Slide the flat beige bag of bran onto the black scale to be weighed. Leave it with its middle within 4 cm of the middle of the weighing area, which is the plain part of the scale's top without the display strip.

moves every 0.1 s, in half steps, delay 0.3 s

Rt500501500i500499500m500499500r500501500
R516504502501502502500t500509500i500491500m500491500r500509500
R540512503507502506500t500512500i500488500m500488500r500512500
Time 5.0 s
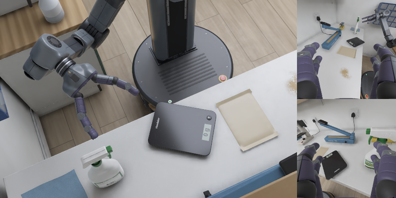C565 R452734350570535438430518431152t522413676i522587676m478587676r478413676e417789462 L623726405425531442437492578151t522588676i522412676m478412676r478588676e634776512

R567522505510504511500t500511500i500489500m500489500r500511500
R587530506513506515500t500508499i500490499m500490499r500510499
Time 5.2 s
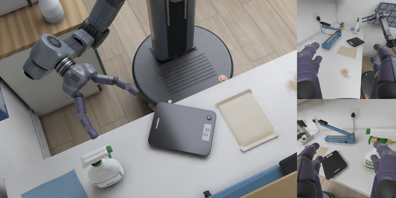C565 R452734350570535438430518431152t522413676i522587676m478587676r478414676e417789462 L623726405425531442437492578151t522588676i522412676m478412676r478588676e634776512

R597532508515508516500t500505500i500489500m500489500r500511500e481486492
R597534508515508516500t500505500i500489500m500489500r500511500e480484479
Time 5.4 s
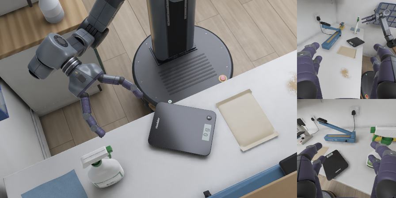C565 R458736351568539438429519433136t522423676i522577676m478577676r478423676e416789463 L623726405425531442437492578151t522588676i522412676m478412676r478588676e634776512

R597534508515508516500t500506500i500488500m500488500r500512500e477478468
R597536506515506516500t500508500i500489500m500489500r500511500e474470453
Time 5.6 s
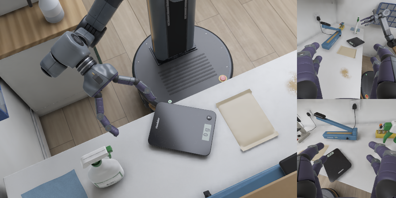C565 R468740351564546439426517436125t522427676i522571676m478571676r478429676e414788463 L623726405425531442437492577151t522588676i522412676m478412676r478588676e634776512

R599536507515506516500t500508500i500489500m500489500r500511500e476464437
R599536507515506516500t500508500i500488500m500488500r500512500e481460422
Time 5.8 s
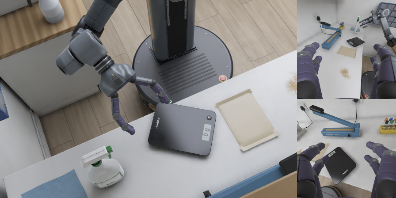C565 R478744352559553439422516439116t522430676i522565676m478565676r478435676e412786461 L623726405425531442437492577151t522588676i522412676m478412676r478588676e634776512

R595536508515506516500t500508500i500488500m500488500r500512500e491456414
R591536507513506513500t500509500i500488500m500488500r500512500e509458410
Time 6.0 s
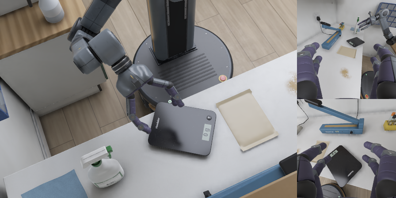C565 R489748353554560441420515442104t522435676i522558676m478558676r478442676e409783456 L623726405425531442437492577151t522588676i522412676m478412676r478588676e634776512

R587536506513508513500t500510500i500488500m500488500r500512500e527470410
R585536505513506513500t500509500i500488500m500488500r500512500e559494415
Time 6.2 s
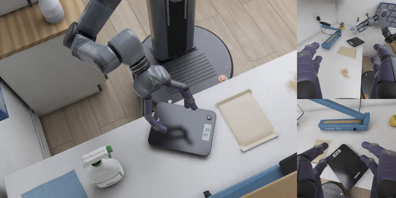C565 R500753353549566443418513445092t522440676i522551676m478551676r478449676e407778448 L623726405425531442437492577151t522588676i522412676m478412676r478588676e634776512

R587538504513506513500t500511500i500488500m500488500r500512500e580506422
R593542505515506514500t500512500i500495500m500495500r500505500e591506427
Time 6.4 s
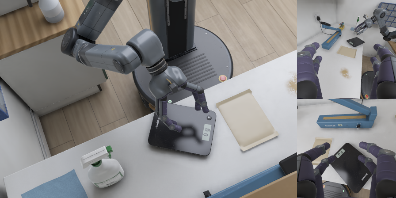C565 R509757354543572445415511448080t522446676i522544676m478544676r478456676e407774438 L623726405425532442437492577151t522588676i522412676m478412676r478588676e634776512

R595542508515506516500t500512500i500494500m500494500r500506500e592498431
R595544508515506516500t500512500e580476430
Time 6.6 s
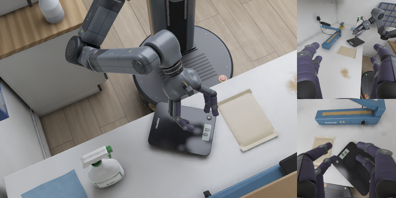C565 R516760354539575447414510450070t522450676i522539676m478539676r478461676e413773428 L623726405425532442437492577151t522588676i522412676m478412676r478588676e634776512

R591544507515506514500t500504499i500492498m500492498r500508498e565458431
R579542504513506513500t500501500i500499500m500499500r500501500e557456439
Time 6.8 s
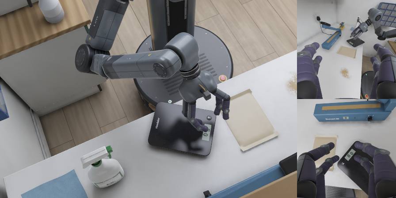C565 R528766355532581452412507454055t522459676i522533676m478533676r478467676e423773420 L623726405425532442437492577151t522588676i522412676m478412676r478588676e634776512

R565538505510504511500t500503499i500496499m500496499r500504499e550462452
R549530503509504506500t500513497i500485496m500485496r500515496e537468465
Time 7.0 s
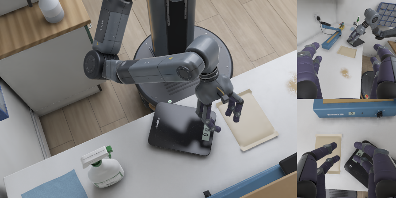C565 R538772356525586455410504456045t522466676i522530676m478530676r478470676e432771412 L623726405425532442437492577151t522588676i522412676m478412676r478588676e634776512

R534522502507502504500t500504500i500502500m500502500r500498500e524476477
R516510502i500505501m500505501r500495501
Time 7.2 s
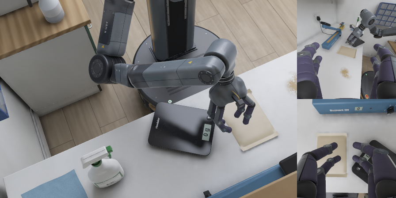C565 R545775356521588458409502458042t522466676i522527675m478527675r478473675e439766405 L623726405425531442437492577151t522588676i522412676m478412676r478588676e634776512

hold
hold
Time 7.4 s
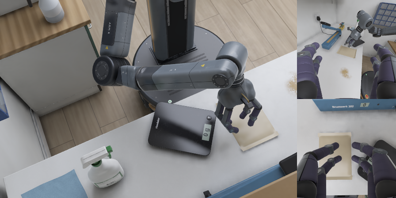C565 R551779357517591461408500460028t522474674i522521674m478521674r478479674e444763401 L623726405425531442437492577151t522588676i522412676m478412676r478588676e634776512

hold
R498520500e488492499
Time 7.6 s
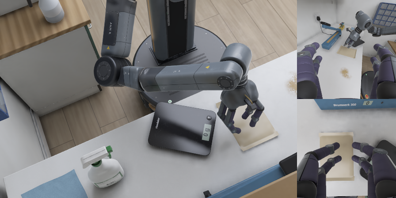C565 R553780357516591462408499460034t522472675i522525675m478525675r478475675e445761400 L623726405425531442437492577151t522588676i522412676m478412676r478588676e634776512

R498540500e478486497
R498542500e481494502
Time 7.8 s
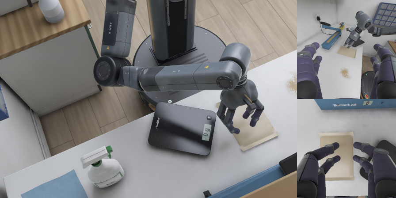C565 R553780357516591462408500460039t522471676i522529676m478529676r478471676e445761400 L623726405425531442437492578151t522588676i522412676m478412676r478588676e634776512

R498532501
R498524501
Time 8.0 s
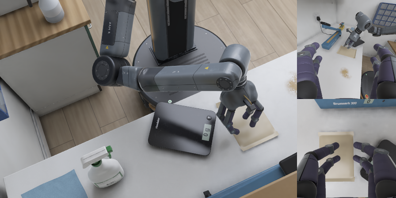C565 R552783357516591462408500460040t522471676i522529676m478529676r478471676e444761400 L623726405425531442437492578151t522588676i522412676m478412676r478588676e634776512

R500518500
R500512500
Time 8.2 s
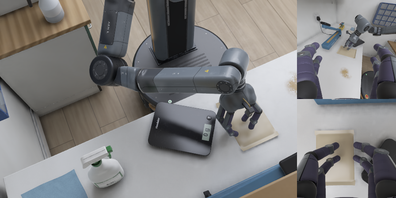C565 R552787357516591462408500460040t522471676i522529676m478529676r478471676e442760400 L623726405425531442437492578151t522588676i522412676m478412676r478588676e634776512

hold
hold
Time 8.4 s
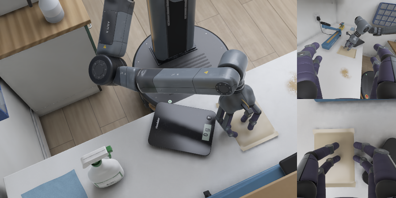C565 R552789357517591462408500460040t522471676i522529676m478529676r478471675e441760400 L623726405425531442437492578151t522588676i522412676m478412676r478588676e634776512

R499506498500502502500t500504500i500496500m500497500r500501501
R499504498m500496500r500502501
Rt500504500i500496500m500496500
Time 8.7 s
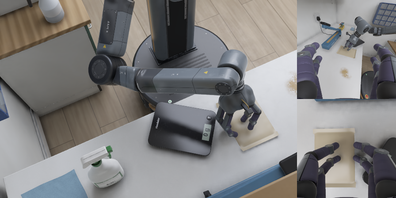C565 R552789357517591462408501460040t522471676i522529676m478529676r478472675e441760401 L623726405425531442437492578151t522588676i522412676m478412676r478588676e634776512

R500504498t500504500i500496500m500496500r500503501
Rt500504500i500496500m500496500r500503501
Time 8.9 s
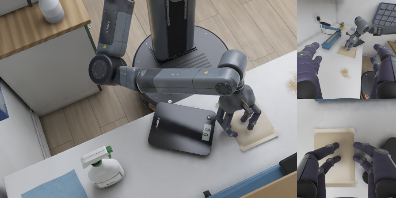C565 R552789357517591462408501460039t522471676i522529676m478529676r478472675e441760401 L623726405425531442437492578151t522588676i522412676m478412676r478588676e634776512

Rt500504500i500496500m500496500r500503501
Rt500504500i500496500m500496500r500504500
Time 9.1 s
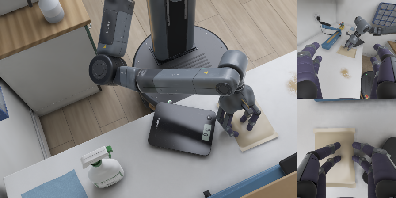C565 R552789357517591462408500460032t522475676i522525676m478526676r478474675e441760400 L623726405425531442437492578151t522588676i522412676m478412676r478588676e634776512

R498504500t500504500i500496500m500496500r500504500
Rt500504500i500496500m500496500r500504500
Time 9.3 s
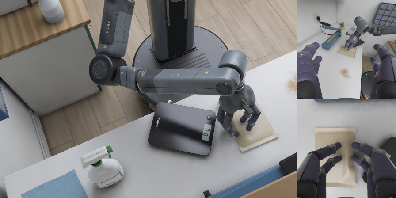C565 R552789357517591462408500460026t522478676i522523676m478524676r478476675e441760400 L623726405425531442437492578151t522588676i522412676m478412676r478588676e634776512

Rt500504500i500496500m500496500
Rt500504500i500496500m500496500r500503500
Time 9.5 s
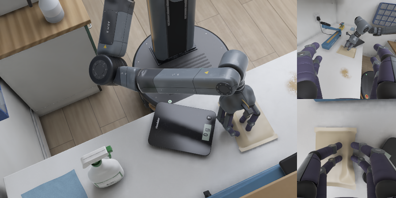C565 R552789357517591462408500460023t522479676i522522676m478522676r478477675e441760400 L623726405425531442437492578151t522588676i522412676m478412676r478588676e634776512

Rt500504500i500496500m500496500r500503500
Rt500504500i500496500m500496500r500503500
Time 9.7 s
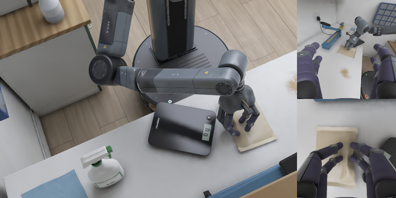C565 R552790357516591462408500461018t522482676i522519676m478520676r478479675e441760400 L623726405425531442437492578151t522588676i522412676m478412676r478588676e634776512

Rt500504500i500496500m500496500r500503501
Rt500504500i500496500m500495500r500503501
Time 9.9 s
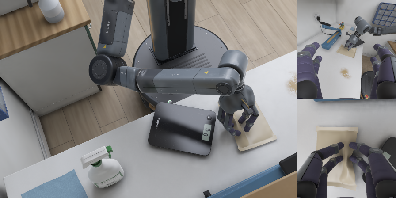C565 R552790357516591462408500461012t522485676i522516676m478517676r478481675e441760400 L623726405425531442437492578151t522588676i522412676m478412676r478588676e634776512

R500500500t500504500i500496500r500503500
R500490500498500500500t500504500i500496500m500495500r500504500
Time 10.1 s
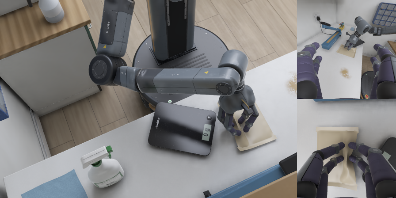C565 R552790357516591462408500461008t522487676i522514676m478516676r478482675e441760400 L623726405425531442437492578151t522588676i522412676m478412676r478588676e634776512

R498474500494500499500t500504500i500496500m500495500r500505500
R496458501491500496500t500504500i500495500m500495500
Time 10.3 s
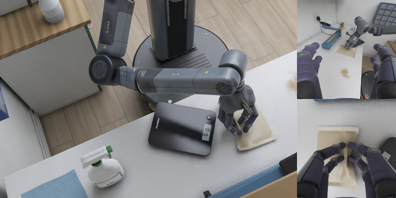C565 R552789357516591462408500461003t522490676i522512676m478513676r478484676e441760400 L623726405425531442437492578151t522588676i522412676m478412676r478588676e634776512

R494454501491500496500t500505500i500495500m500494499r500506500
R494470499495500497500t500505500i500494500m500492499r500507500
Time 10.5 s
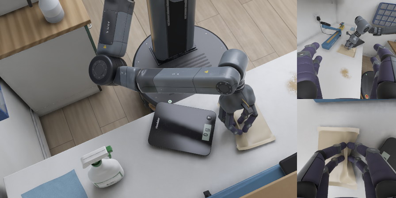C565 R552788357517591461408500461000t522492676i522510676m478512676r478485676e441760400 L623726405425531442437492578151t522588676i522412676m478412676r478588676e634776512

R496490499498500500500i500493499m500492499r500507499
Ri500495498m500495498r500505498
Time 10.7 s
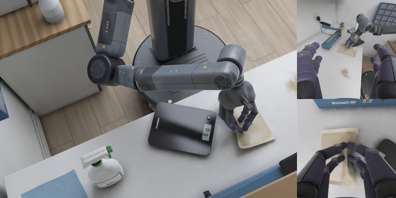C565 R552783357518589458408500461000t522493676i522509677m478511677r478485677e440759400 L623726405425531442437492578151t522588676i522412676m478412676r478588676e634776512

Rt500507497i500490496m500491496r500510496
Rm500491496
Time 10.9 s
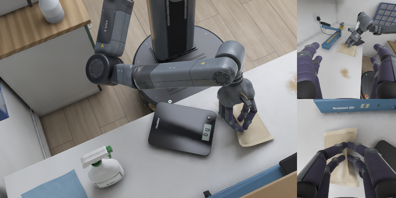C565 R551780357519588456408500461000t522494677i522509678m478510678r478486678e439758399 L623726405425531442437492578151t522588676i522412676m478412676r478588676e634776512

Ri500490496
Rt500507497
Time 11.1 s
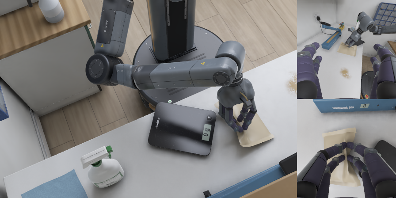C565 R551781357519588456408500460000t522494678i522509678m478509678r478486678e439758399 L623726405425531442437492578151t522588676i522412676m478412676r478588676e634776512

hold
hold
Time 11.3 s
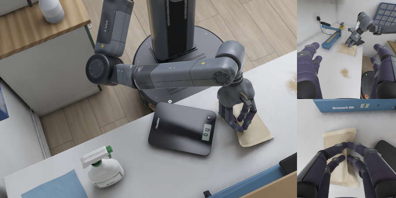C565 R551781357519588456408500460000t522494677i522509678m478510678r478487678e439758399 L623726405425531442437492578151t522588676i522412676m478412676r478588676e634776512

hold
hold
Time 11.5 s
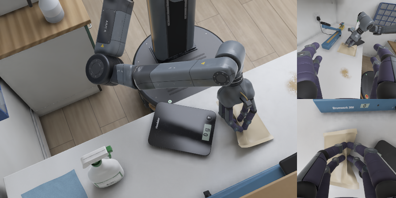C565 R551781357519588456408500461000t522494677i522509678m478510678r478487678e439758399 L623726405425531442437492578151t522588676i522412676m478412676r478588676e634776512

R480500497
R458500496500502500500
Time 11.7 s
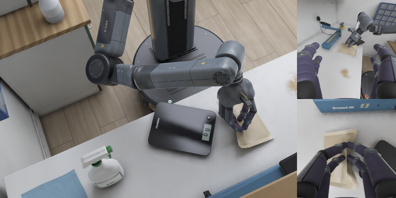C565 R551781357519588456408500461000t522494677i522509678m478510678r478487678e439758399 L623726405425531442437492578151t522588676i522412676m478412676r478588676e634776512

R434500493502502500500
R420500492502504500500e429488524
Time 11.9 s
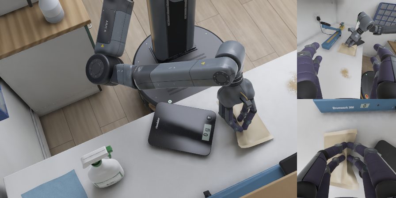C565 R551781357519588456408500460000t522494677i522509678m478510678r478487678e439758399 L623726405425531442437492578151t522588676i522412676m478412676r478588676e634776512

R414500490502504500500e423484529
R414500490502504500500e422476533
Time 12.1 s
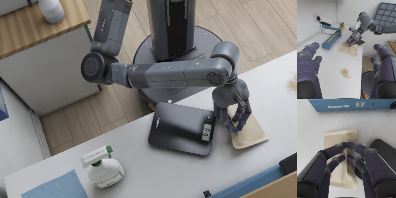C565 R545781357518588456408500461000t522494677i522509678m478510678r478487678e435757400 L623726405425531442437492578151t522588676i522412676m478412676r478588676e634776512

R414500490504504501500
R414500492504504501500
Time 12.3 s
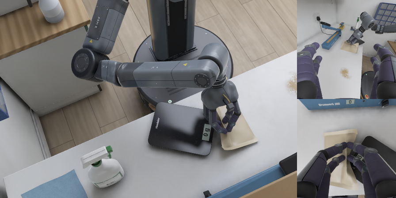C565 R536781356518588456407500463000t522494677i522509678m478510678r478487678e427755403 L623726405425531442437492578151t522588676i522412676m478412676r478588676e634776512

R414500490501504502500
R412502490501504502500
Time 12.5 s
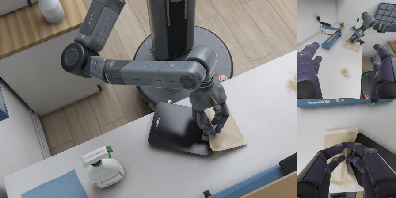C565 R529781355517589457407500464000t522494677i522509678m478510678r478487678e418753407 L623726405425531442437492578151t522588676i522412676m478412676r478588676e634776512

R414504490504504501500
R416504491504504501500
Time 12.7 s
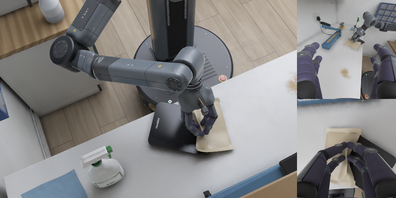C565 R519781354516589458406501465000t522494677i522509678m478510678r478487678e410748411 L623726405425531442437492578151t522588676i522412676m478412676r478588676e634776512

R424504492502504500500
R438504494
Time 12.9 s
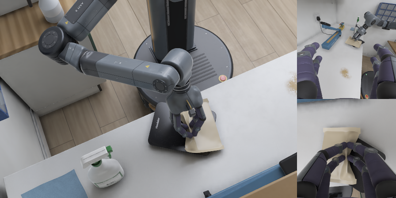C565 R507781353515590458406500467000t522494677i522509678m478510678r478487678e401742416 L623726405425531442437492578151t522588676i522412676m478412676r478588676e634776512

R456508496502502500500
R472510498
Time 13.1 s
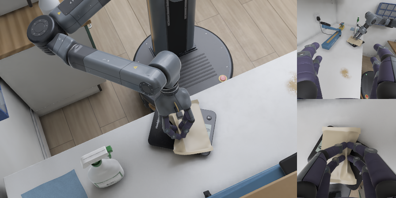C565 R498782352514590459405500468000t522494677i522509678m478510678r478487678e394734421 L623726405425531442437492578151t522588676i522412676m478412676r478588676e634776512

R486506497
R496502499
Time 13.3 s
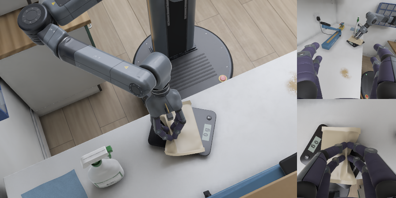C565 R492782351514590459405500469000t522494677i522509678m478510678r478487678e389725426 L623726405425531442437492578151t522588676i522412676m478412676r478588676e634776512

hold
hold
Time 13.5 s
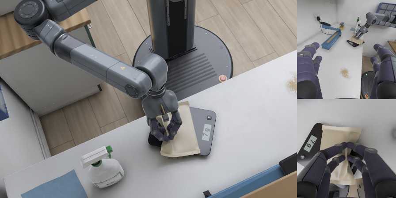C565 R490783351514590459405500469000t522494677i522509678m478510678r478487678e387721428 L623726405425531442437492578151t522588676i522412676m478412676r478588676e634776512

hold
hold
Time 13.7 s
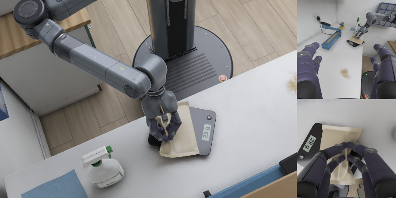C565 R489783351514590459405500469000t522494677i522509678m478510678r478487678e387720428 L623726405425531442437492578151t522588676i522412676m478412676r478588676e634776512

hold
hold
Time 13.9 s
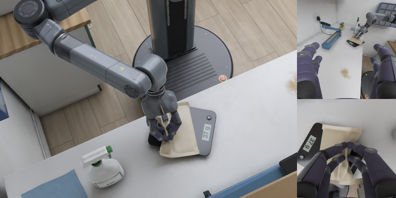C565 R489783351514590459405500469000t522494677i522509678m478510678r478487678e387720428 L623726405425531442437492578151t522588676i522412676m478412676r478588676e634776512

hold
hold
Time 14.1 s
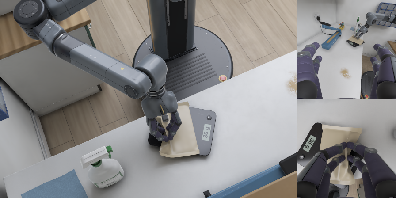C565 R489783351514590459405500469000t522494677i522509678m478510678r478487678e387720428 L623726405425531442437492578151t522588676i522412676m478412676r478588676e634776512

hold
hold
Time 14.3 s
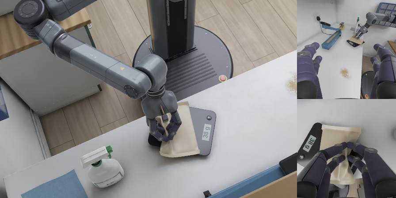C565 R489783351514590459405500469000t522494677i522509678m478510678r478487678e387720428 L623726405425531442437492578151t522588676i522412676m478412676r478588676e634776512

R500498500t500502498i500495497m500495497r500505497
Rt500481501i500515500m500515500r500486500
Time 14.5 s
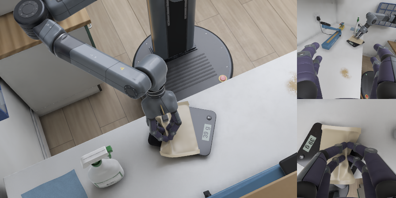C565 R489783351513590459405500469000t522494677i522509678m478510678r478487678e387720428 L623726405425531442437492578151t522588676i522412676m478412676r478588676e634776512

R500494500t500465501i500535500m500537500r500466500
R500492500t500454499i500542499m500543499r500460499
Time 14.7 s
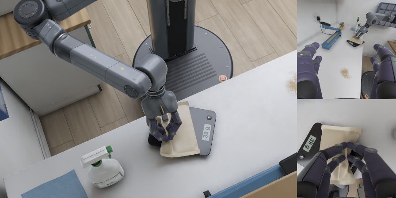C565 R489783351513590459405500469000t522494677i522509678m478510678r478487678e387720428 L623726405425531442437492578151t522588676i522412676m478412676r478588676e634776512

R500484502i500534498m500533498
R499474504
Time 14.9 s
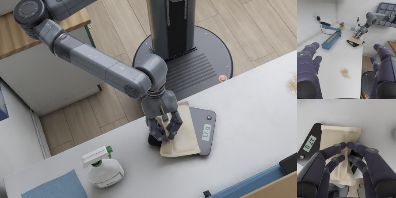C565 R489783351514590459405500469000t522491677i522510677m478511677r478486677e387720428 L623726405425531442437492578151t522588676i522412676m478412676r478588676e634776512

R502456511
R503440521
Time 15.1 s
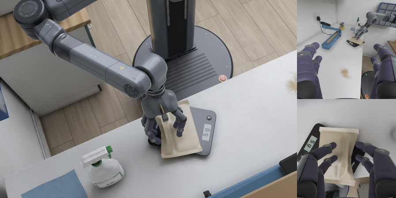C565 R490782351514590459405500469068t522455678i522542678m478544678r478455677e387720428 L623726405425531442437492578151t522588676i522412676m478412676r478588676e634776512

R504428534
R504424544
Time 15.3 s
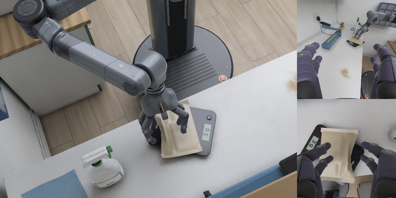C565 R489778352513590459405500469088t522446676i522553676m478553676r478447676e387719428 L623726405425531442437492578151t522588676i522412676m478412676r478588676e634776512

R501428549
R496436551
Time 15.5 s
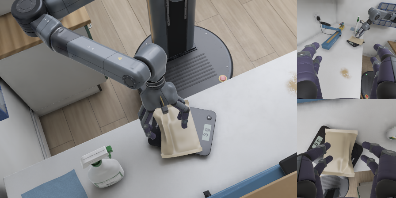C565 R490771354514590459405500469090t522445676i522554676m478554676r478446676e387717429 L623726405425531442437492578151t522588676i522412676m478412676r478588676e634776512

R496452542
R497468530
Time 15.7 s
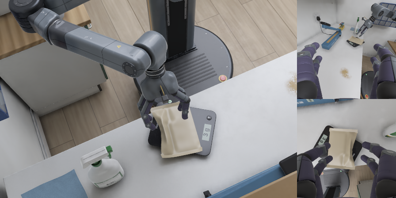C565 R490763360514590459405500469090t522445676i522554676m478554676r478446676e386714430 L623726405425531442437492578151t522588676i522412676m478412676r478588676e634776512

R498484516
hold
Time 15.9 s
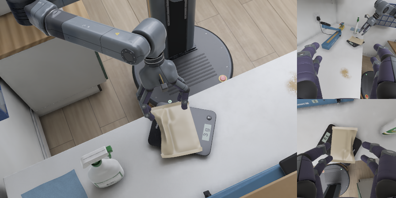C565 R490756365514590459405500469090t522445676i522554676m478554676r478446676e384708433 L623726405425531442437492578151t522588676i522412676m478412676r478588676e634776512

hold
hold
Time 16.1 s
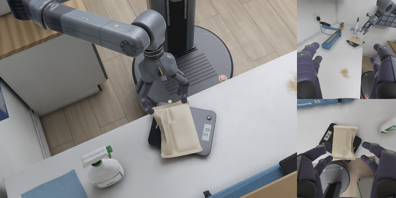C565 R490753368513590459405500469090t522445676i522554676m478554676r478446676e384704436 L623726405425531442437492578151t522588676i522412676m478412676r478588676e634776512

hold
hold
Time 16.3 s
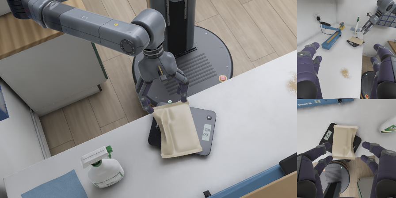C565 R490753368513590459405500469090t522445676i522554676m478554676r478446676e384704436 L623726405425531442437492578151t522588676i522412676m478412676r478588676e634776512

hold
hold
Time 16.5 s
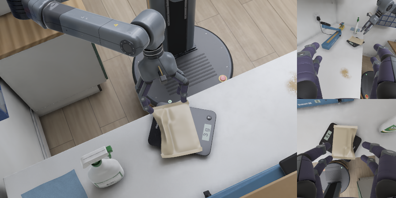C565 R490753368514590459405500469090t522445676i522554676m478554676r478446676e384704436 L623726405425531442437492578151t522588676i522412676m478412676r478588676e634776512

hold
hold
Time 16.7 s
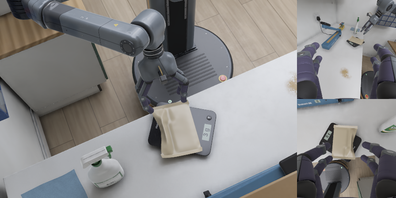C565 R490753368514590459405500469090t522445676i522554676m478554676r478446676e384704436 L623726405425531442437492578151t522588676i522412676m478412676r478588676e634776512

hold
hold
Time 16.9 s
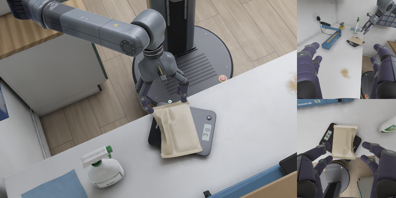C565 R490753368514590459405500469090t522445676i522554676m478554676r478446676e384704436 L623726405425531442437492578151t522588676i522412676m478412676r478588676e634776512

hold
hold
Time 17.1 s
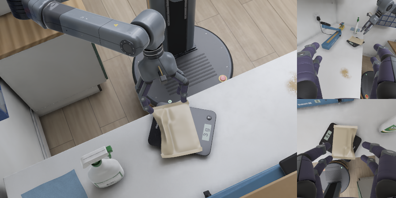C565 R490753368514590459405500469090t522445676i522554676m478554676r478446676e384704436 L623726405425531442437492578151t522588676i522412676m478412676r478588676e634776512

done
